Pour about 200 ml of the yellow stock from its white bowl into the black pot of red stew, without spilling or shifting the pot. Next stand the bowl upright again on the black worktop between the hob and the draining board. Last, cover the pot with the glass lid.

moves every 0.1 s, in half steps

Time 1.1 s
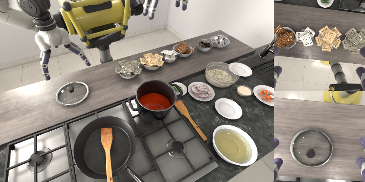C550 R398633416500600500585500552202t529383735i529616735m471616735r471384735e283524430 L542576474500600500415500448202t529617735i529383735m471383735r471617735e584516582

Lt500499500i500501500m500501500r500499500
L504504493t500497501i500505502m500505502r500495502
L511508483496502498500t500488503i500518505m500518505r500482505
L524516465492506498500t500495502i500508503m500508503r500492503
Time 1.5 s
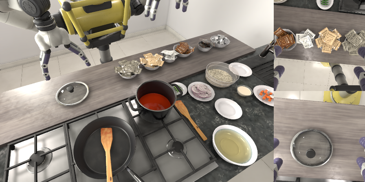C550 R398633416500600500585500552202t529383735i529616735m471616735r471384735e283524430 L544577472501600498414500449190t529609737i529394738m471394738r471606738e585517581

L536524446489508499500t500487504i500520505m500520505r500480505e516516486
L549534430486510497500t500501499i500498499m500498499r500501499e519520480
L551536421482512495500t500493501i500511502m500511502r500489502e523526480
L555538418480512495500t500509496i500485495m500485495r500515495e525530481
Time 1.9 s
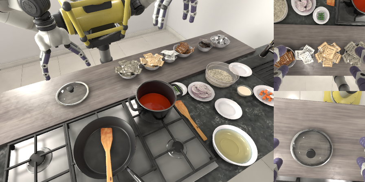C550 R398633416500600500585500552202t529383735i529616735m471616735r471384735e284524430 L554585455502599489410497457177t529604738i529402740m471402740r471598740e589521576

L555538418480512495500e524530483
L555538418480512495500i500486495e525530486
L556538416478512495500m500495498r500505498e527532487
L558538417478512495500e527534487
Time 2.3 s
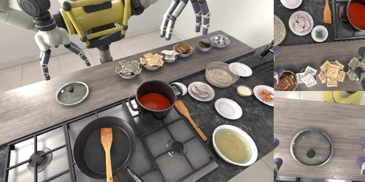C550 R398633416500600500585500552202t529383735i529616735m471616735r471384735e284524430 L566593436503597477406494467200t529613734i529387735m471388735r471612735e594528569

L557538419479512494500e527536487
L555538418479512494500e527538487
L558538417478510495500e525538486
L558538417478510495500e525540486
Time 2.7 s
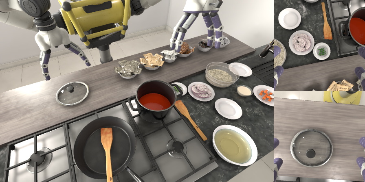C550 R398633416500600500585500552202t529383735i529616735m471616735r471384735e284524430 L579602417502593465403494477200t529613734i529387734m471387735r471613735e598536563

L558538417476512495500e525542486
L557538419476512495500e525544486
L558540417478510495500e523546480
L556540416478510495500e522546478
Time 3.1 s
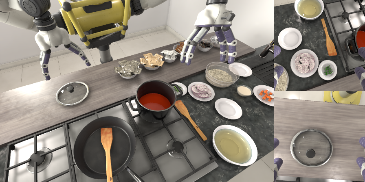C550 R398633416500600499585500552202t529383735i529616735m471616735r471384735e283524430 L591610398500588453401494487200t529613734i529387734m471387735r471613735e603545556

L557542414479510494500e520548474
L553542417479510494500e518550473
L551546416479510494500e516554468
L548546414480508495500e511552465
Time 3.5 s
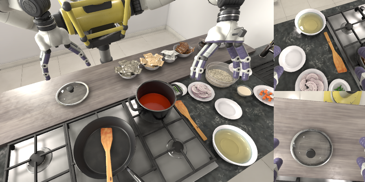C550 R398633416500600499585500552202t529383735i529616735m471616735r471384735e284524430 L602620379498582443400496497200t529613734i529387734m471387735r471613735e606557547

L546550413479508496500e509556460
L543552414482506495500
L541554415482506495500
L534558414484504496500
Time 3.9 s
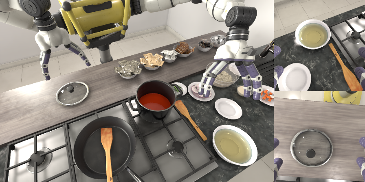C550 R398633416500600499585501552202t529383735i529616735m471616735r471384735e284523430 L611631360494576435400497505200t529613734i529387734m471387735r471613735e605570534

L530562414485504495500
L524566413487502495500
L516568414488500496500
L509570420
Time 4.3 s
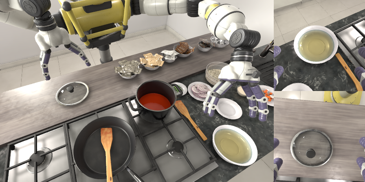C550 R398633416500600499585501552202t529383735i529616735m471616735r471384735e284523430 L615645342492572431400498509200t529613734i529387734m471387735r471613735e600585517

L503566428493498496500
L498552441
L499534462
L501516480
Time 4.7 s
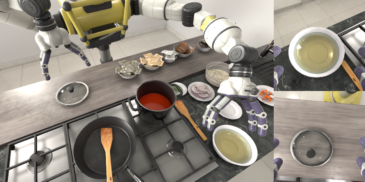C550 R398633416500600500585500552202t529383735i529616735m471616735r471384735e284523430 L615656331492571430400499510200t529613734i529387734m471387735r471613735e591596504

L501504494497496496500
L501500498
hold
hold
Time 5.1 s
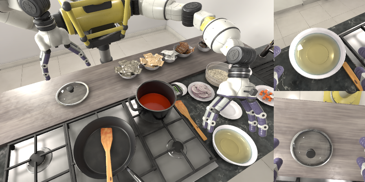C550 R398633416500600500585500552202t529383735i529616735m471616735r471384735e283524430 L615656331494571430400500508200t529613734i529387734m471387735r471613735e591596504

L502504496
L502508492497498501500
L501518480
L505528469496498500500
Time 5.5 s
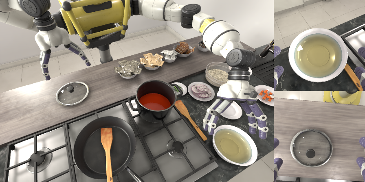C550 R398633416500600500585500552202t529383735i529616735m471616735r471384735e284524430 L615658328494570429400500508200t529613734i529387734m471387735r471613735e589598502

L501536458494498499500
L500540455
L499534462496498498500
L499526470
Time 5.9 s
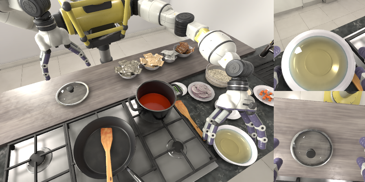C550 R398633416500600500585501552202t529383735i529616735m471616735r471384735e284523430 L615666320493568427400499508200t529613734i529387734m471387735r471613735e579607492

L503516477
L500512482
L498508486
hold
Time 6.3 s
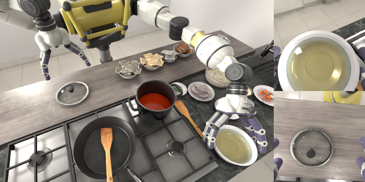C550 R398633416500600500585500552202t529383735i529616735m471616735r471384735e284523430 L615669316494568427400499507200t529613734i529387734m471387735r471613735e569610485

hold
hold
Lt500498500i500502500
L500500500t500487500i500512500m500511500r500489500
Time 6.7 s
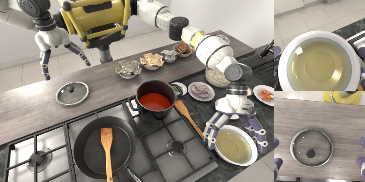C550 R398633416500600500585500552202t529383735i529616735m471616735r471384735e283524430 L615669316495568427400500507197t529611735i529389735m471388735r471612735e569610485

Li500512500
Lt500491500i500512500m500510500r500489500
Lt500500501i500505500m500510499r500490499
Lt500507500i500499500m500510499r500490499
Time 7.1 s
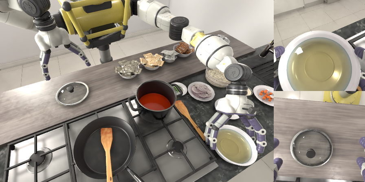C550 R398633416500600500585500552202t529383735i529616735m471616735r471384735e283524430 L615669316495568427400500507178t529603735i529399734m471404735r471596735e569610485

Lt500507500m500511500r500489500
Lm500511500r500489500
Lt500491501i500511502m500506501r500494501
Lt500483502i500520503m500511502r500489502
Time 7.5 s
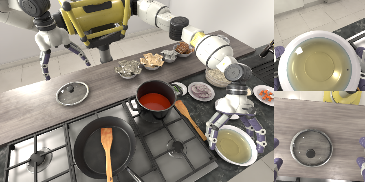C550 R398633416500600500585500552202t529383735i529616735m471616735r471384735e283524430 L615669316495568427400500507182t529606735i529398734m471413735r471587735e569610485

Lt500481502i500525503m500517502r500484502
Lr500483501
Li500524503
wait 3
L500498500
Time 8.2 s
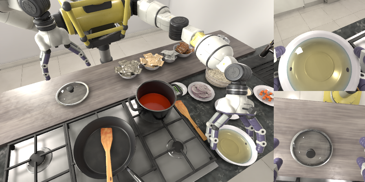C550 R398633416500600500585500552202t529383735i529616735m471616735r471384735e283524430 L615669316495568427400500506175t530600735i529400735m471414735r471585735e569610485

hold
L496492503
L493484505
L487470512
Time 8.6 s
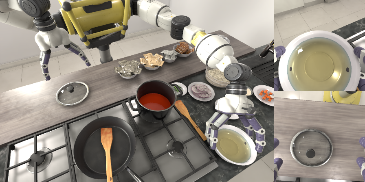C550 R398633415500600500585500552202t529383735i529616735m471616735r471384735e283524430 L614668317496568427400500506175t530600735i529400735m471414735r471586735e573609487

L480452517
L474432525e557438551
L466420532t500482501i500528502m500519500r500480500
L460412538
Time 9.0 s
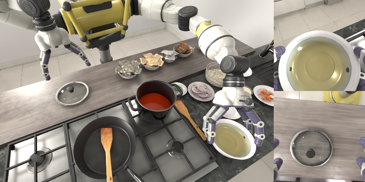C550 R398633415500600500585500552202t529383735i529616735m471616735r471384735e283524430 L609658321497568426400501505174t530600735i529400735m471414735r471585735e585597498

L457410541
L454408542t499482502i500528502m500520500r500479500
L447410543
L443414547
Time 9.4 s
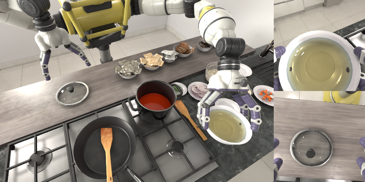C550 R398633415500600500585500552202t529383735i529616735m471616735r471384735e283524430 L598640330497567426400501505174t530600734i529401734m471415735r471586735e593581510

L441420551
L434428554e513434549
L431436557e509434549
L426448559e507440548
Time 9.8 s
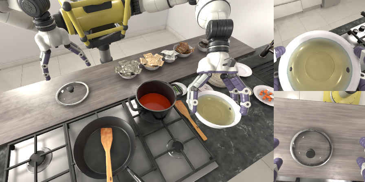C550 R398633416500600500585500552202t529383735i529616735m471616735r471384735e283524430 L584627342497567426400501505174t530600734i529401734m471415735r471586735e596565522

L426458561e505446547
L423468564e502448546
L420474565e501452543
L418480564e498454539
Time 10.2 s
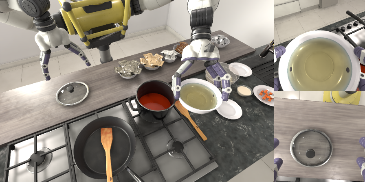C550 R398633416500600500585500552202t529383735i529616735m471616735r471384735e283524430 L570622354497567426400501505174t530600734i529401734m471415735r471586735e596552533

L417486566e494456538
L419490567e491458536
L419492567e488460532
L420492565e488462528
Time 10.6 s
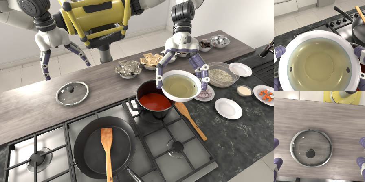C550 R398633416500600500585500552202t529383735i529616735m471616735r471384735e283524430 L550621370496567425400501506174t530600734i529401734m471415735r471586735e593541541

L424494562e486464524
L426494557e487470521
L436494551e487476516
L448492541e489480512
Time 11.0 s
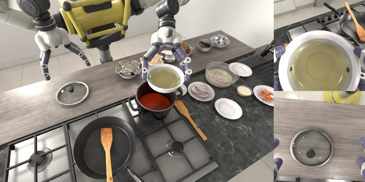C550 R398633416500600500585500552202t529383735i529616735m471616735r471384735e283524430 L536621381496567426400501506174t530600734i529401734m471415735r471586735e590534546

L460494531e494488508
L475492519e497494505
L485494512e498496504
L492494507e499498502
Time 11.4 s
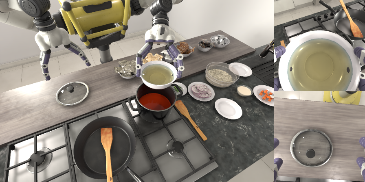C550 R398633416500600500585500552202t529383735i529616735m471616735r471384735e283524430 L528621387496567426400501506174t530600734i529401734m471415735r471586735e589531547

L496494504e499500502
hold
hold
hold
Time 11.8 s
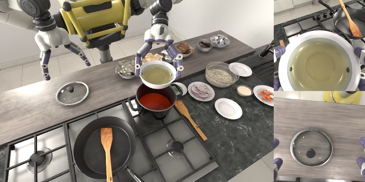C550 R398633415500600500585500552202t529383735i529616735m471616735r471384735e283524430 L527621388496568427400500506174t530600734i529401734m471415735r471586735e589531547

hold
hold
hold
hold
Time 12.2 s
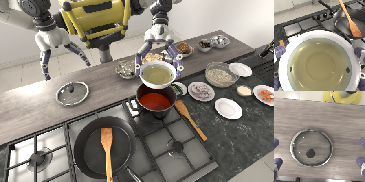C550 R398633416500600500585500552202t529383735i529616735m471616735r471384735e283524430 L527621388495568427400500507174t530600734i529401734m471415735r471586735e589531547

hold
L499494502
L499494502502500501500
hold
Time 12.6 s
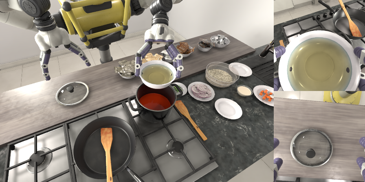C550 R398633416500600500585500552202t529383735i529616735m471616735r471384735e283524430 L527621388495568427400500507174t530600734i529401734m471415735r471586735e589531547

L500494500504500500500
L500494500507500499500
L500494500507500499500
L500496500507500499500
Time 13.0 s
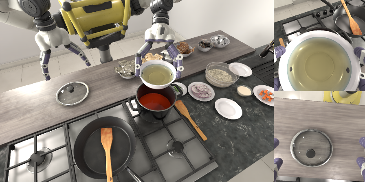C550 R398633415500600500585500552202t529383735i529616735m471616735r471384735e284524430 L527621388495572430400500507174t530600734i529401734m471415735r471586735e588531546

L501494498507500499500
L499492497507498499500
L498494499510498498500
L498494499510500498500
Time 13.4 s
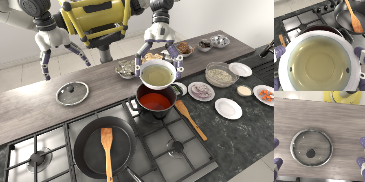C550 R398633416500600500585500552202t529383735i529616735m471616735r471384735e284524430 L527621388496576436400500506174t530600734i529401734m471415735r471586735e586531543

L501494498509500500500
L501494498507500499500
L498494499507500499500
L498494499507500499500
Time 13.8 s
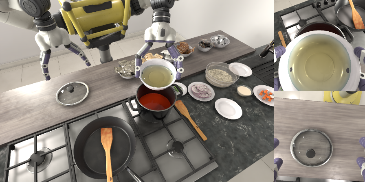C550 R398633416500600500585500552202t529383735i529616735m471616735r471384735e284524430 L527621387496581441400500506174t530600734i529401734m471415735r471586735e585532539

L498494499507500499500e489496486
L500494500507500499500e488496487
L499494502506500501500e492498489
L498494499504500500500e492500489
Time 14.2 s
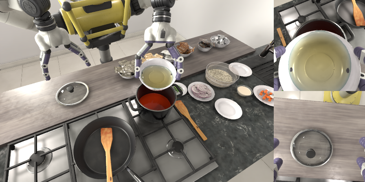C550 R398633416500600500585500552202t529383735i529616735m471616735r471384735e284524430 L527622387496585447400500506174t530600734i529401734m471415735r471586735e583532536

L501494498505500498500
L500494500505500498500
L500494500504498500500
L500496500504498500500
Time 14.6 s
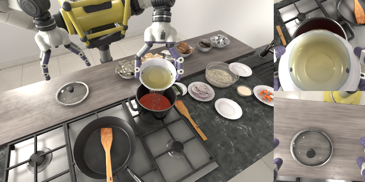C550 R398633416500600500585500552202t529383735i529616735m471616735r471384735e284524430 L527621387497587451400500506174t530600734i529401734m471415735r471586735e582533533

L500496500504500500500
L498496499504500500500
L498494499503500499500
L500494500503500499500
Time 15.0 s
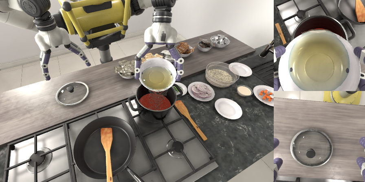C550 R398633416500600500585500552202t529383735i529616735m471616735r471384735e284524430 L527622387497589454400500506174t530600734i529401734m471415735r471586735e581533531

L499494502503500499500
hold
L500494500
hold
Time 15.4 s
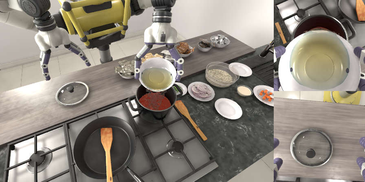C550 R398633416500600500585500552202t529383735i529616735m471616735r471384735e284524430 L527622387497590456400500506174t530600734i529401734m471415735r471586735e580533530

hold
hold
hold
hold
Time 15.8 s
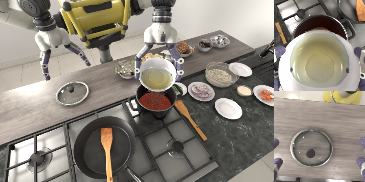C550 R398633416500600500585500552202t529383735i529616735m471616735r471384735e283524430 L527622387497589455400500506174t530600734i529401734m471415735r471586735e580533530

hold
hold
hold
hold
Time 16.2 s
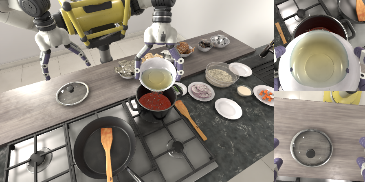C550 R398633416500600500585500552202t529383735i529616735m471616735r471384735e283524430 L527622387497589455400500506174t530600734i529401734m471415735r471586735e580533530

hold
hold
hold
hold
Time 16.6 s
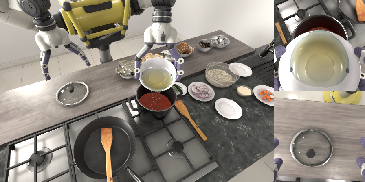C550 R398633416500600500585500552202t529383735i529616735m471616735r471384735e283524430 L527622387497589455400500506174t530600734i529401734m471415735r471586735e580533530

L501496503497500501500
L501496503494500499500
L500494504491500500500
L497494505488500501500
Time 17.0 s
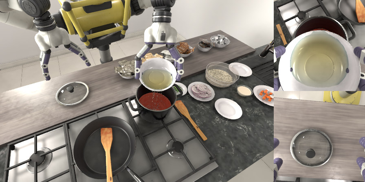C550 R398633416500600500585500552202t529383735i529616735m471616735r471384735e283524430 L527622387497588452400500506174t530600734i529401734m471415735r471586735e581533532

L500496504487500500500
L502498505486500502500
L501496507486500502500
L501494507486502502500
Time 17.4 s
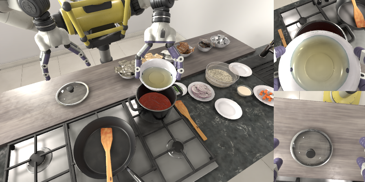C550 R398633416500600500585500552202t529383735i529616735m471616735r471384735e283524430 L527621387497582443400500505174t530600734i529401734m471415735r471586735e584532538

L499494506486502502500e509492527
L501498507486500502500
L499498506484500501500
L499498506486500502500
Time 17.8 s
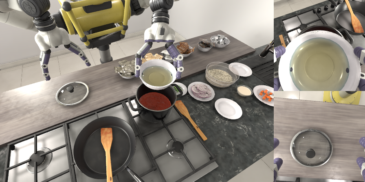C550 R398633416500600500585500552202t529383735i529616735m471616735r471384735e283524430 L527621388497574433400500506174t530600734i529401734m471415735r471586735e585530544

L499498506488502501500
L502498505491502500500
L500496504493500501500
L498496504495500502500e499496506
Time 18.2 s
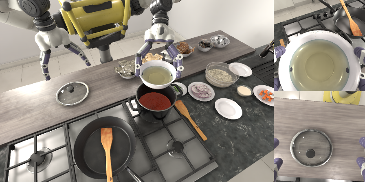C550 R398633416500600500585500552202t529383735i529616735m471616735r471384735e283524430 L527621388496569427400500506174t530600734i529401734m471415735r471586735e587530547

L499496502496500500500e498496504
Le499498502
hold
hold
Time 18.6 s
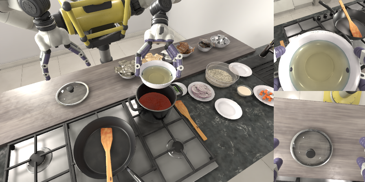C550 R398633416500600500585500552202t529383735i529616735m471616735r471384735e283524430 L527621388496567426400500506174t530600734i529401734m471415735r471586735e587529548

hold
hold
L503496499
L509496496
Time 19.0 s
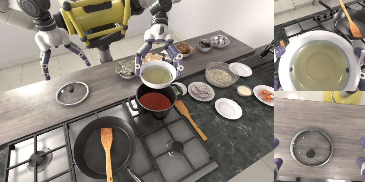C550 R398633416500600500585500552202t529383735i529616735m471616735r471384735e284524430 L527621388496567426400500506174t530600734i529401734m471415735r471586735e587529548

L516496490
L529496483
L542496474e512516495
L556496464e513522491
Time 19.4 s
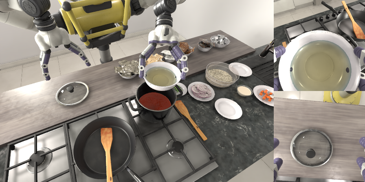C550 R398633416500600500585500552202t529383735i529616735m471616735r471384735e284524430 L534621384496567426400501506174t530600734i529401734m471415735r471586735e589532547

L567496456e517530488
L580494448e522538484
L585492447e522540482
L590492442e521544477
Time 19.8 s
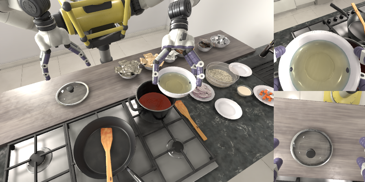C550 R398633416500600500585500552202t529383735i529616735m471616735r471384735e284524430 L550621373495568427400500507174t530600734i529401734m471415735r471586735e594540543

L590494442e518546473
L591496440e515546470
L591496440e512546468
L591502440e507546463
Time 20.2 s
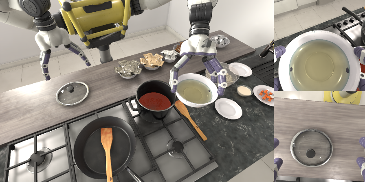C550 R398633416500600499585500552202t529383735i529616735m471616735r471384735e284524430 L570621359494569428400500508174t530600734i529401734m471415735r471586735e598553536

L588508441e504546462
L585516442e502548461
L584524444e498550454
L581534447e496552455
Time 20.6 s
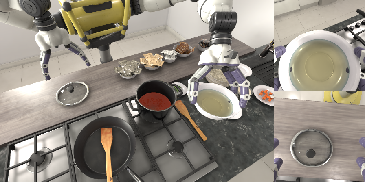C550 R398633416500600499585501552202t529383735i529616735m471616735r471384735e284523430 L590626347493569428400499508174t530600734i529401734m471415735r471586735e599566525

L577544449e494556454
L572554451e491558455
L566560453e488558453
L563568456e483562453
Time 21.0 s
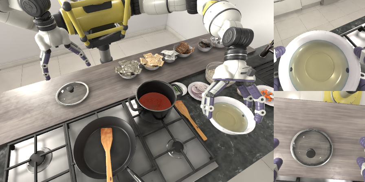C550 R398633416500600499585501552202t529383735i529616735m471616735r471384735e284523430 L604636337493569428400499508174t530600734i529401734m471415735r471586735e596581514

L559574458e478566451
L553574462e475562452
L547572465e469560451
Re499498497 L537562472e467550459
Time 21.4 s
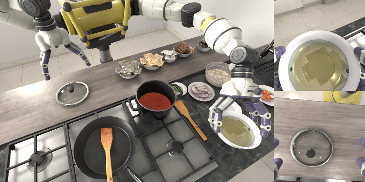C550 R398633415500600499585500552202t529383735i529616735m471616735r471384735e283524431 L618656328493568427400498508174t530600734i529401734m471415735r471586735e589598502

Re499494497 L527556478e467544463
Re501494498 L518540482e475530474
Re500500500 L509532491e485520486
L502516492
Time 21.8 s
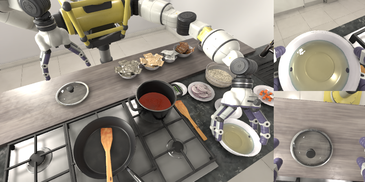C550 R398633415500600500585500552202t529383735i529616735m471616735r471384735e284523430 L623667324494568427400499508174t530600734i529401734m471415735r471586735e583607495

L499506497
L500502500
hold
hold
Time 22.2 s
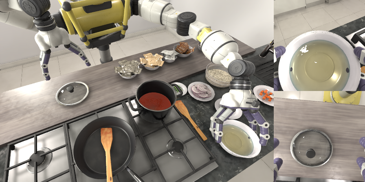C550 R398633416500600500585500552202t529383735i529616735m471616735r471384735e284523430 L623668324496567426400500506174t530600734i529401734m471415735r471586735e583607495

L499500502
hold
hold
hold
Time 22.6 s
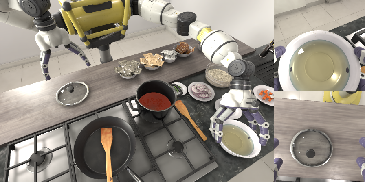C550 R398633416500600500585500552202t529383735i529616735m471616735r471384735e284523430 L623668324496567426400500506174t530600734i529401734m471415735r471586735e583607496

R500498500t500506500i500494500m500494500r500506500 L500502500500500500500t500486502i500522503m500515501r500484501
R500496500t500512500i500488500m500488500r500512500 L499502502t500495500i500507501m500505500r500495500
R500494500t500511500i500489500m500489500r500511500 L499500502t500501500i500499500m500499500r500501500
Rt500509499i500489499m500489499r500511499 L501498503t500503500i500497500m500497500r500503500
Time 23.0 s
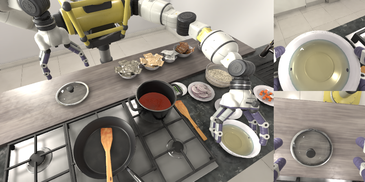C550 R398633416500600500585500552185t529394735i529605735m471605735r471395735e283523431 L623669324496568427400500506176t530601734i529399734m471413735r471587735e583607495

R500496500t500506500i500489500m500489500r500511500 L501498503t500505500i500496500m500495500r500505500
R500496500t500505500i500489500m500489500r500511500 L501498503t499515500i500486501m500478500r500522500
R500494500t500506500i500488500m500488500r500512500 L498498504t499517500i500485501m500473500r500529499
R500494500t500507500i500489500m500489500r500511500 L498498504t499505501i500491500m500480499r500521499
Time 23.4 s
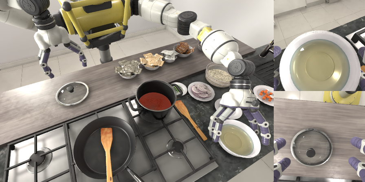C550 R398632416500600500585500552164t529402735i529592735m471592735r471408735e283523431 L623668325496567426400500506202t530617734i529385734m471393735r471608735e585607497

R500496500t500508500i500489500m500489500r500511500 Lt500499500i500500501
R500496500t500508500i500488500m500488500r500512500 L501496503t500497500i500502500m500499500r500499500
R500496500t500509500i500488500m500488500r500512500 L501490507
R500496500t500509500i500488500m500488500r500512500 L503482517i500501500
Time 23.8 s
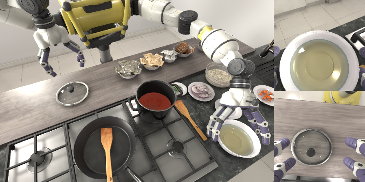C550 R398631416500600500585500552142t529412735i529579735m471579735r471421735e283523431 L623668325496567426400500506202t530616734i529385735m471385734r471615734e586606498

R500496500t500510500i500488500m500488500r500512500 L503468535t500499500
R500494500t500510500i500488500m500488500r500512500 L502454550
R499494502t500510500i500488500m500488500r500512500 L503442564
R499496502t500510500i500488500m500488500r500512500 L504434572
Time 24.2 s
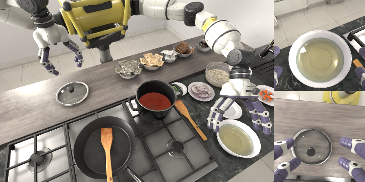C550 R398630416500600500585500552111t529426735i529563735m471563735r471437735e283523432 L624658335498567426400502505202t530615734i529385735m471385735r471614734e598596512

R500496500t500510500i500488500m500488500r500512500 L504428576503504504500t500500501e546444577
R500494500t500511500i500488500m500488500r500512500 L505430574e537448573
R500494500t500512500i500488500m500488500r500512500 L505438565
R500496500t500512500i500495500m500495500r500505500e503500499 L502450553
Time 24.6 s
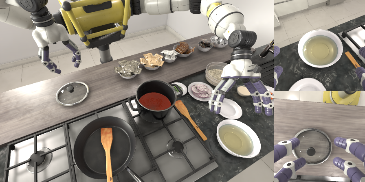C550 R398628416501600500585500552083t529440735i529548735m471548735r471452735e283523432 L625643351497567425400501505202t530615735i529385735m471385735r471614734e608583530

R500496500t500512500i500496500m500496500r500504500e501502498 L503466535
Rt500512500i500498500m500498500r500502500 L501478521
Rt500502499i500493499m500493499r500507499 L500490509
Rt500508498i500483496m500483496r500517496
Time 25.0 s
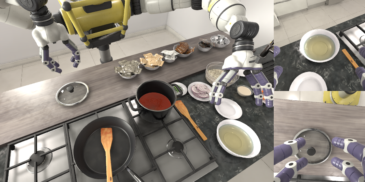C550 R398628416500600500585500552065t529453735i529543735m471543735r471457735e282523432 L625638357496567426400500506202t530615735i529385735m471385735r471614734e610581535

Rt500504499i500495499m500495499r500505499
Rt500512498i500490497m500490497r500510497
R500498500t500499501i500510502m500510502r500490502
hold
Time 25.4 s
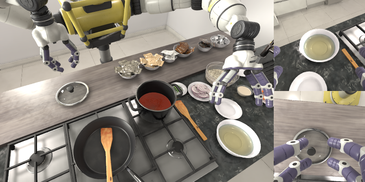C550 R398628416500600500585500552046t529461733i529533732m471533732r471467732e283523432 L625638357495568426400500506202t530615735i529385735m471385735r471614734e610581535

Rt500495502
R496500498
R496498496500502500500
R494498495
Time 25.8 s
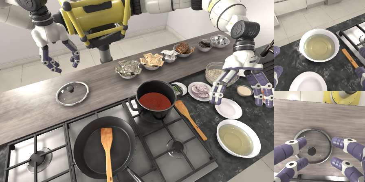C550 R397628415500600500586500552061t529456735i529543734m471543734r471457734e282523432 L625638357495568426400500506202t530615735i529385735m471385735r471614734e610581535

R493498496498502499500
R491496495
R490496493498502499500e487500512
R488496492498504499500e487500513
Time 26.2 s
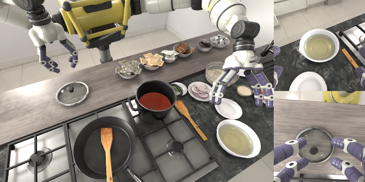C550 R395627414501600499586500550061t529456735i529543734m471543734r471457734e279524433 L625638357495568426400500506202t530615735i529385735m471385735r471614734e610581535

R487496491498504499500e485504512
R485494490498504499500e482504513
R483494489498504499500e482504513
R483494489498504499500e482504513
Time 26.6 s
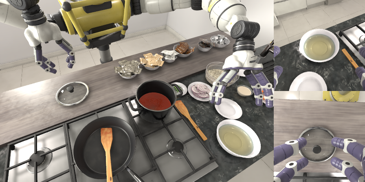C550 R392626412503600498588499548061t529456735i529543734m471543734r471457734e275526436 L625638357495568426400500506202t530615735i529385735m471385735r471614734e610581535

R482496491498504499500e479506514
R480496490498504499500e478506516
R479494487496506498500e478508518
R479494487497506496500e476510517
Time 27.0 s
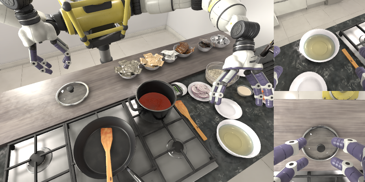C550 R388625409505600497590497544061t529456735i529543734m471543734r471457734e270529439 L625638357495567426400500506202t530615735i529385735m471385735r471614734e610581535

R477496488499506497500e476510517
R477496488498506499500e478510518
R477496488496506498500e477512520
R474494489496506498500e475514519
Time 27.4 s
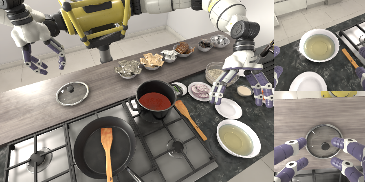C550 R383624406508600496591494540061t529456735i529543734m471543734r471457734e263533443 L625638357495568426400500506202t530615735i529385735m471385735r471614734e610581535

R474496489499506497500e475514519
R474498489499506497500e475516519
R474498489499504497500e474518516
R473498491497504496500e476520517
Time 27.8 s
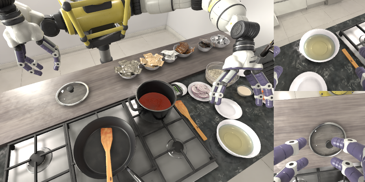C550 R377623404511599495593491537061t529456735i529543734m471543734r471457734e256538446 L625638357495568426400500506202t530615735i529385735m471385735r471614734e610581535

R473500491497506496500e475520519
R475502492499506497500e476522517
R476502490499506497500e477524515
R478502491499504497500e478524513
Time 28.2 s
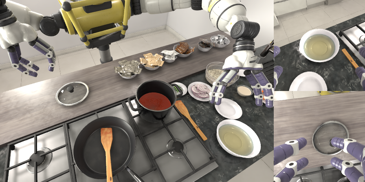C550 R372623402515599494594487533061t529456735i529543734m471543734r471457734e249545450 L625638357495568426400500506202t530615735i529385735m471385735r471614734e610581535

R479502494499504497500e477526511
R479504494500504496500e478528513
R479508492500504496500e478528513
R481508493500504496500e480530508
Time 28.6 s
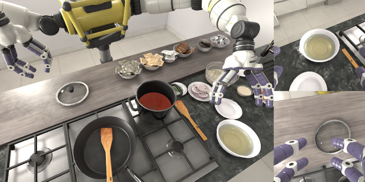C550 R368624401519598494594483531061t529456735i529543734m471543734r471457734e243554452 L625638357495568426400500506202t530615735i529385735m471385735r471614734e610581535

R482508495500504496500e479536505
R484508496499502497500e482534504
R487510495499502497500
R489512495502502496500
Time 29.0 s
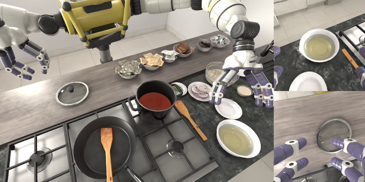C550 R364626399524597494593478528061t529456735i529543734m471543734r471457734e238563453 L625638357495568426400500506202t530615735i529385735m471385735r471614734e610581535

R491512495502500496500e485538495
R493512496500500496500e485548490
R496514498500500496500e488542492
R498514499502498496500e492538489
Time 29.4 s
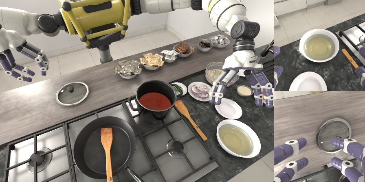C550 R363628398529596495592474528061t529456735i529543734m471543734r471457734e234573452 L625638357495568426400500506202t530615735i529385735m471385735r471614734e610581535

R501514498502498496500e494540486
R501514498502498496500e492546485
R504514500500496496500e498544481
R507514499500496496500e498544481
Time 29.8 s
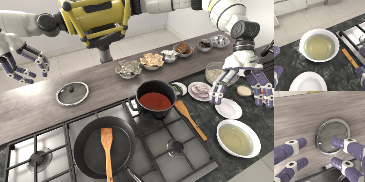C550 R363632398533594497590469530061t529456735i529543734m471543734r471457734e233582450 L625638357495568426400500506202t530615735i529385735m471385735r471614734e610581535

R509514500502496496500e501544476
R512514499501496498500e503542472
R513512500499496497500e507540472
R515512501499494497500e507540472
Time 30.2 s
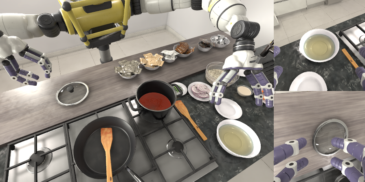C550 R366634398536593498588466533061t529456735i529543734m471543734r471457734e233591446 L625638357495568427400500506202t530615735i529385735m471385735r471614734e609581535

R517512502501494498500e509538469
R520512501501494498500e512532468
R521510502499492497500e514532469
R520508501498492499500e514528469
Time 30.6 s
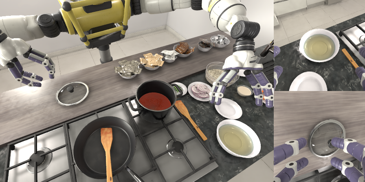C550 R370637398538592500586464537061t529456735i529543734m471543734r471457734e235599439 L625638357495568426400500506202t530615735i529385735m471385735r471614734e609581535

R520508501498494499500e516526468
R521508502498492499500e515522470
R523506503498492499500e519518467
R523506503500492500500e519516467
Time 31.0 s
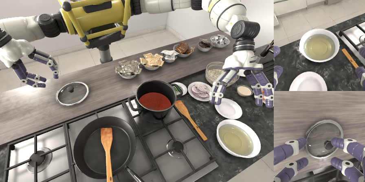C550 R374638399539592501583464542061t529456735i529543734m471543734r471457734e238604433 L625638357495568427400500506202t530615735i529385735m471385735r471614734e609581535

R523506503497492501500
R524504501497492501500
R523502503497492501500
R523502503497492501500
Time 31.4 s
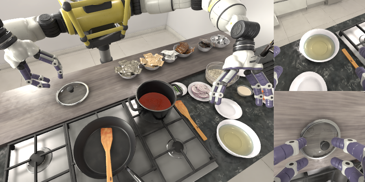C550 R380640399538593502581466549061t529456735i529543734m471543734r471457734e243606425 L625638357495568427400500506202t530615735i529385735m471385735r471614734e609581535

R523502503496492503500e522502473
R521502502496492503500e520496474 Le500496500
R521502504496492503500e521496477
R521500504494492504500e524494474
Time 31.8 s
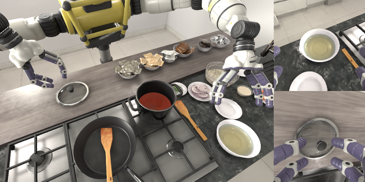C550 R385640400536593502578469554061t529456735i529543734m471543734r471457734e248606419 L625638357495568427400500506202t530615735i529385735m471385735r471614734e609581535

R521498502494492504500e522490475
R519498503496492503500e520490479
R517500502496492503500e519488480
R515500501496494504500
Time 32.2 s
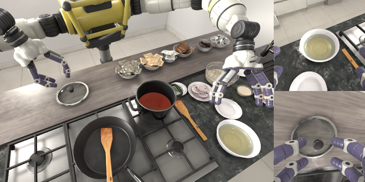C550 R389640400533594500575473560061t529456735i529543734m471543734r471457734e252604413 L625638357495568427400500506202t530615735i529385735m471385735r471614734e609581535

R515498501494494504500
R514498503494494504500e517484484
R513498502496494504500e517480484
R513496500496494504500e517482484
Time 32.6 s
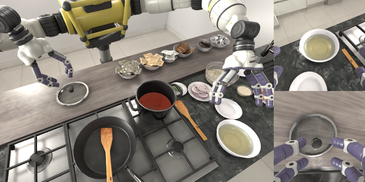C550 R392640401530595498573479565061t529456735i529543734m471543734r471457734e257601409 L625638357495568426400500506202t530615735i529385735m471385735r471614734e609581535

R512498499496496504500e519482485
R509496500494496504500e515486488
R508496502494496504500e514484489
R509498500496496504500e515484488
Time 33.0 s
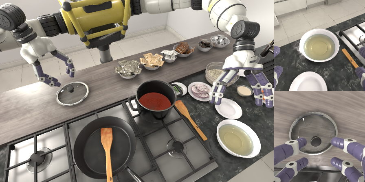C550 R394639400527596495572484568061t529456735i529543734m471543734r471457734e260597406 L625638357495568427400500506202t530615735i529385735m471385735r471614734e609581535

R508498497495496506500e515480488
R505496498495496506500
R504494500494496504500e513482493
R505496498494496504500
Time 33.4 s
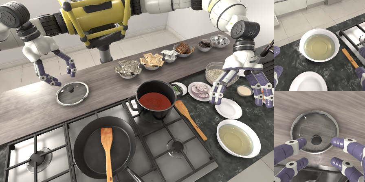C550 R395638400523597492570490571061t529456735i529543734m471543734r471457734e264593403 L625638357495568426400500506202t530615735i529385735m471385735r471614734e609581535

R505498498496498504500e510480494
R504498500496498503500e508484497
R503494499496498503500e508484497
R501496498496498503500e508486497
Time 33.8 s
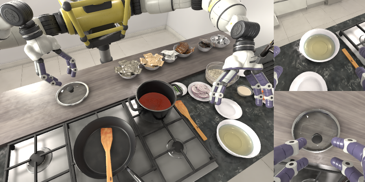C550 R396638400521597489569493572061t529456735i529543734m471543734r471457734e266589402 L625638357495568427400500506202t530615735i529385735m471385735r471614734e609581535

R504498497496498503500e508486497
R503498499496498503500e508486497
R501496498496498503500e508488497
R501498498496500503500e508488497
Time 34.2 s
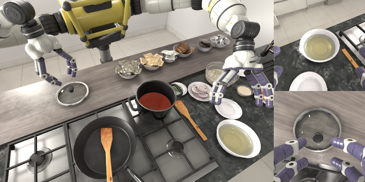C550 R396637399518597487568497573061t529456735i529543734m471543734r471457734e268586402 L625638357495568426400500506202t530615735i529385735m471385735r471614734e609581535

R501498498e507490499
R501498498499500502500e505492498
R500498500499498502500e505494498
Re502494501
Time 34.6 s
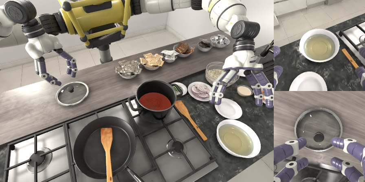C550 R396637399517598486568499574061t529456735i529543734m471543734r471457734e269585401 L625638357495568426400500506202t530615735i529385735m471385735r471614734e609581535

R501500498497500501500
hold
R500500500
hold
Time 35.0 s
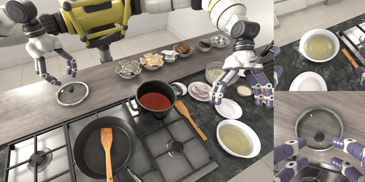C550 R397637398516597484568500574061t529456735i529543734m471543734r471457734e269584401 L625638357495568426400500506202t530615735i529385735m471385735r471614734e609581535

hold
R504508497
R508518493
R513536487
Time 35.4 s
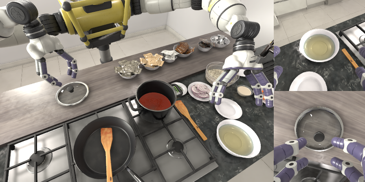C550 R397638398516597485568500574061t529456735i529543734m471543734r471457734e270584401 L625638357495568426400500506202t530615735i529385735m471385735r471614734e609581535

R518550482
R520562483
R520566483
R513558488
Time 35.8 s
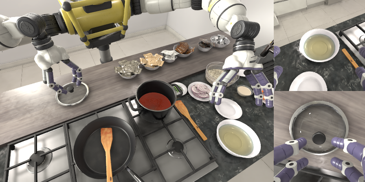C550 R402652394516598485568500574061t529456735i529543734m471543734r471457734e272588398 L625638357495568427400500506202t530615735i529385735m471385735r471614734e609581535

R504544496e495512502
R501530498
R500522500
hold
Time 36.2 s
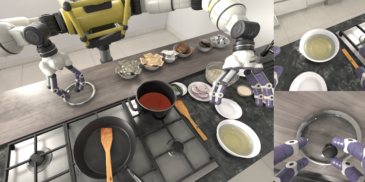C550 R403659393516597485568500574062t529456735i529544734m471544734r471457734e272590397 L625638357495568426400500506202t530615735i529385735m471385735r471614734e609581535

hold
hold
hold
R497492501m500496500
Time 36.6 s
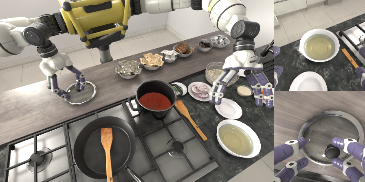C550 R403659393517597484568500573062t529456735i529544734m471547735r471457734e272591398 L625638357495568426400500506202t530615735i529385735m471385735r471614734e609581535

R499480502
R504462502m500495499
R509450505m500495499
R522452509m500499500
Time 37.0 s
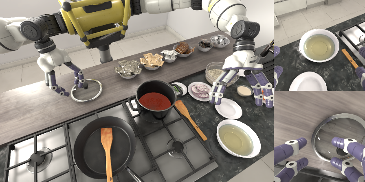C550 R403652394517597484568500573062t529456735i529544734m471542734r471457734e273588397 L625638357495568427400500506202t530615735i529385735m471385735r471614734e609581535

R537462512m500501500e539464480
R534478513e539470481
R524490510e524482488 L500500500
Rm500501500
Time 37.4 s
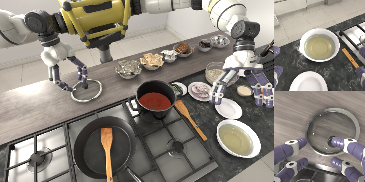C550 R410646396516597484568501573062t529456735i529544734m471543734r471457734e281582393 L625638357495568427400500506202t530615735i529385735m471385735r471614734e609581535

R502498501
hold
hold
R508504502
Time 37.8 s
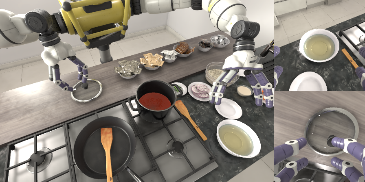C550 R410646396516597484568500574062t529456735i529544734m471544734r471457734e281582393 L625638357495568427400500506202t530615735i529385735m471385735r471614734e609581535

R516508504
R531514509
R543518513
R546528512
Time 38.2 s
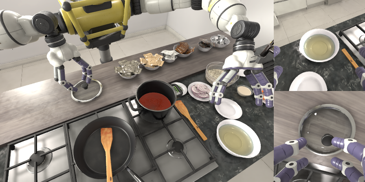C550 R417649398516597485568500574062t529456735i529544734m471544734r471457734e288580390 L625638357495568427400500506202t530615735i529385735m471385735r471614734e609581535

R542536510
R527538509
R513536505e505510494
R502528501e493508501
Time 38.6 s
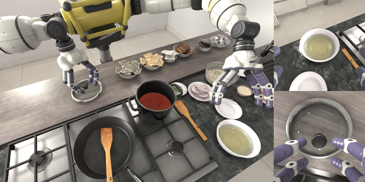C550 R423657400515598484568501573062t529456735i529544734m471544734r471457734e296581386 L625638357495568427400500506202t530615735i529385735m471385735r471614734e609581535

R500518500
R499508502
hold
hold
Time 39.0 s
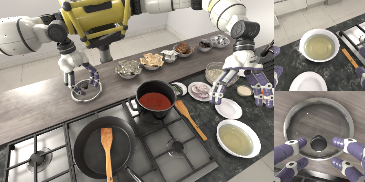C550 R423660400516597484568500574062t529456735i529544734m471544734r471457734e295582386 L625638357495568426400500506202t530615735i529385735m471385735r471614734e609581535

hold
Rt500506500i500494500m500495500r500505500
Rt500512500i500488500m500489500r500511500
Rt500512500i500488500m500489500r500511500
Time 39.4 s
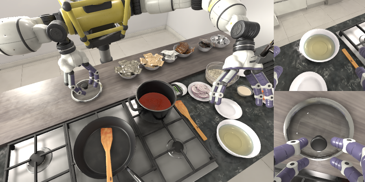C550 R423660400517597484568500574056t529459735i529541734m471541734r471459734e295582386 L625638357495568426400500506202t530615735i529385735m471385735r471614734e609581535

Rt500512500i500488500m500488500r500511500
Rt500512500i500488500m500488500r500511500
Rt500499499i500494500m500488500r500511500
Rt500505498i500493498m500496499r500504499
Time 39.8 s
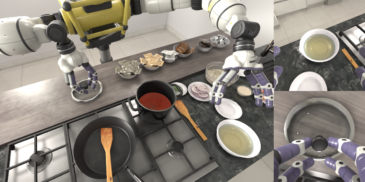C550 R423660400517597485568500574034t529471736i529530736m471524735r471475734e295582386 L625638357495568426400500506202t530615735i529385735m471385735r471614734e609581535

Rt500514494i500481492m500488494r500513494
Rt500525491i500471488m500478489r500522489
Rt500526489i500467485m500475488r500525488
R500498500t500526490i500466486r500517493
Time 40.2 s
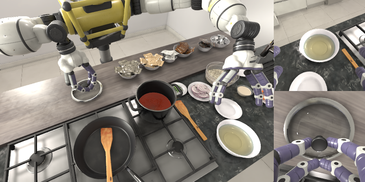C550 R423660400517597485568500574030t529473734i529528734m471510728r471490727e295582386 L625638357495568426400500506202t530615735i529385735m471385735r471614734e609581535

Ri500465485m500486494
hold
hold
hold
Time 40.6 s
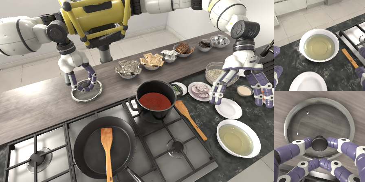C550 R423660400517597485568500574030t529473734i529528734m471510728r471490728e295582386 L625638357495568426400500506202t530615735i529385735m471385735r471614734e609581535

hold
hold
R500496500
hold
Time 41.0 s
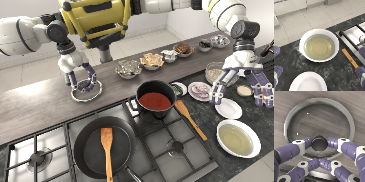C550 R423660400517597485568500574030t529473734i529528734m471510728r471490728e295582386 L625638357495568426400500506202t530615735i529385735m471385735r471614734e609581535

hold
hold
R500486500
R500472500
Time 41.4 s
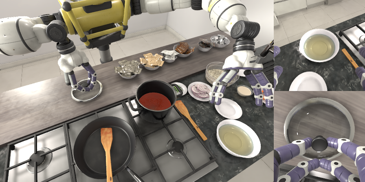C550 R423659400517597484568500574030t529473734i529528734m471510728r471490728e295581386 L625638357495568427400500506202t530615735i529385735m471385735r471614734e609581535

R502448501
R507424499
R519408494e523454503
R535406489e538448499
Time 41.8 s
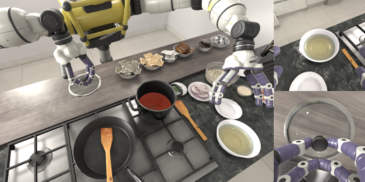C550 R425644399517597484568500574030t530473734i529528734m471510728r471490728e296575387 L625638357495568427400500506202t530615735i529385735m471385735r471614734e609581535

R552412481e557450493
R565416477e570450490
R573422474e579452490
R579430473e580456493
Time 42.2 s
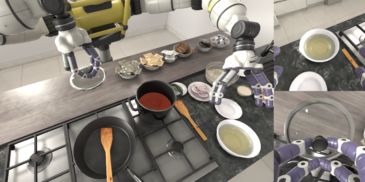C550 R438625395516598485568500574030t529473734i529528734m471510728r471490728e311565385 L625638357495568427400500506202t530615735i529385735m471385735r471614734e609581535

R583444473e581462494
R590452469e583466495
R592464468e582474497
R596472465e584480498
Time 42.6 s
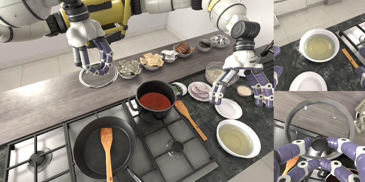C550 R457615388515598486568500574030t529473734i529528734m471510728r471490728e331557384 L625638357495568427400500506202t530615735i529385735m471385735r471614734e609581535

R599484465e586486499
R599492465e585490500
R600496465e584494502
R600498465e585496505
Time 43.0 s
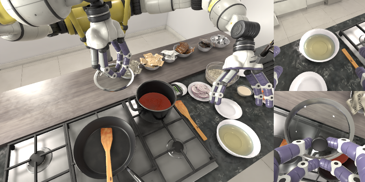C550 R479612380515598487568500574030t529473734i529528734m471510728r471490728e352555384 L625638357495568427400500506202t530615735i529385735m471385735r471614734e609581535

R599500465e584502507
R599502465e584502511
R601500464
R601500464
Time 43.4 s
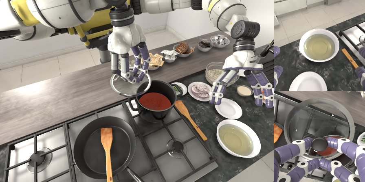C550 R501612372515598487568500574030t529473734i529528734m471510728r471490728e374555387 L625638357495568427400500506202t530615735i529385735m471385735r471614734e609581535

R600502465
R598504466
R590508467
R575512471
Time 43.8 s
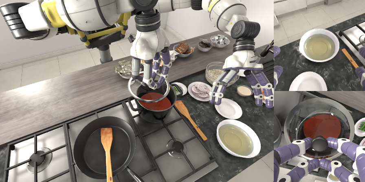C550 R523613365515598488567499574030t529473734i529528734m471510728r471490728e397558393 L625638357495568427400500506202t530615735i529385735m471385735r471614734e609581535

R551512479
R531506487
R513502493
hold
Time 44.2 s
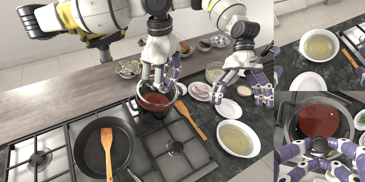C550 R531615362516598486568500574030t530473734i529528734m471510728r471490728e405560397 L625638357495568427400500506202t530615735i529385735m471385735r471614734e609581535

R498498499
hold
R500498500
R500504500
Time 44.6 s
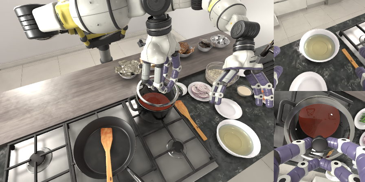C550 R531615362517597484568500574030t529473734i529528734m471510728r471490728e404560396 L625638357495568426400500506202t530615735i529385735m471385735r471614734e609581535

R497512501
R496520503
R497524501
R499522502
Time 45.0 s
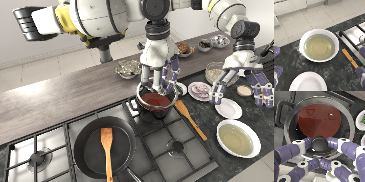C550 R530620362517597484568500573030t529473734i529528734m471510728r471490728e403562394 L625638357495568426400500506202t530615735i529385735m471385735r471614734e609581535

R499516502
R500510500502500501500
R500508500
R500508500
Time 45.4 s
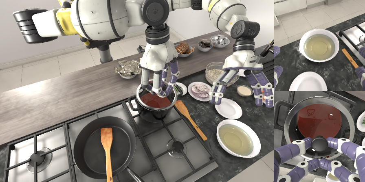C550 R530623362516597485568500574030t529473734i529528734m471510728r471490728e402563394 L625638357495568426400500506202t530615735i529385735m471385735r471614734e609581535

R500508500
hold
hold
hold
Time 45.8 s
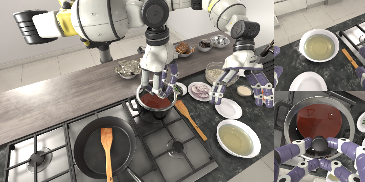C550 R530624362516598485568500574029t530473734i529528734m471510728r471490728e402564393 L625638357495568426400500506202t530615735i529385735m471385735r471614734e609581535

R500502500t500512496i500481494m500493497r500507497
R500500500t500501500i500499500m500499500r500501500
Rt500498500i500502500m500502500r500498500
R500498500t500496500i500504500m500504500r500496500
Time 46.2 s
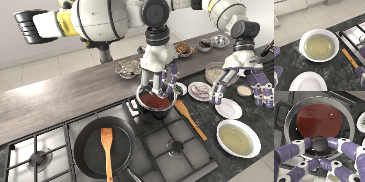C550 R530624362516598485568500574033t530471735i529530735m471512729r471489729e403564394 L625638357495568426400500506202t530615735i529385735m471385735r471614734e609581535

Rt500490500i500510500m500516502r500484502
R500494500t500482499i500518499m500526504r500474504
R500486500t500488500i500514500m500525505r500475505
R499476502t500495500i500506500m500517504r500483504
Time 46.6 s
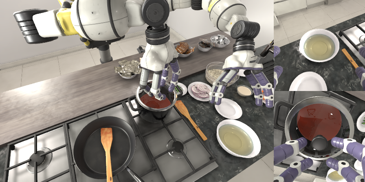C550 R530623362516598485568500574064t530455734i529545734m471535732r471466732e403563394 L625638357495568426400500506202t530615735i529385735m471385735r471614734e609581535

R493456505i500499500m500508502r500491502
R484436510t500501500m500504501
R464430518
R446436527
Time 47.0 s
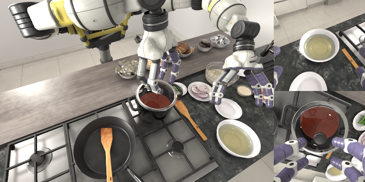C550 R526610365516597485568500574063t530456735i529545734m471543735r471457734e400557395 L625638357495568426400500506202t530615735i529385735m471385735r471614734e609581535

R435440530r500499500
R434446534
R435450535
R443458529
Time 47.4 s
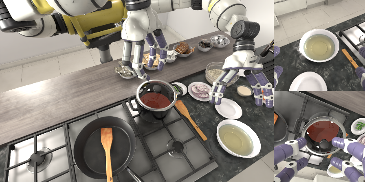C550 R512598372518597483568500573063t530456735i529544734m471543735r471457734e385550393 L625638357495568426400500506202t530615735i529385735m471385735r471614734e610581535

R460470518
R477484511
R490494506
hold
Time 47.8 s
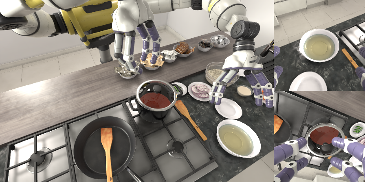C550 R506593375517597484568500574063t530456735i529544734m471543735r471456734e379547392 L625638357495568426400500506202t530615735i529385735m471385735r471614734e609581535

hold
hold
R501502498500500500500
hold
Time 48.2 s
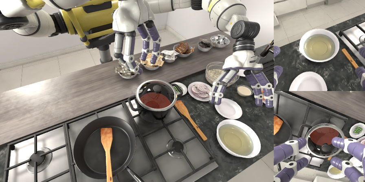C550 R506593375517597485568500574063t530456735i529544734m471543735r471456734e380548393 L625638357495568426400500506202t530615735i529385735m471385735r471614734e609581535

R498500499
hold
hold
hold
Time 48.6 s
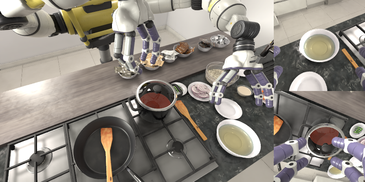C550 R506593375517597485568500574063t530456735i529544734m471543735r471456734e380548392 L625638357495568426400500506202t530615735i529385735m471385735r471614734e609581535

hold
hold
hold
hold
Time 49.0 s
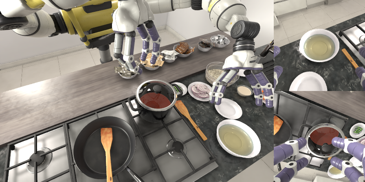C550 R506593375517597485568500574063t530456735i529544734m471543735r471456734e380548392 L625638357495568426400500506202t530615735i529385735m471385735r471614734e609581535

hold
hold
hold
hold
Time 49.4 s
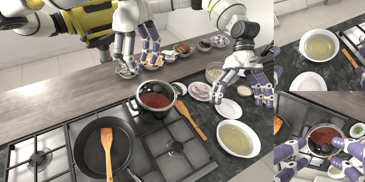C550 R506593375517597485568500574063t530456735i529544734m471543735r471456734e380548392 L625638357495568426400500506202t530615735i529385735m471385735r471614734e609581535

done
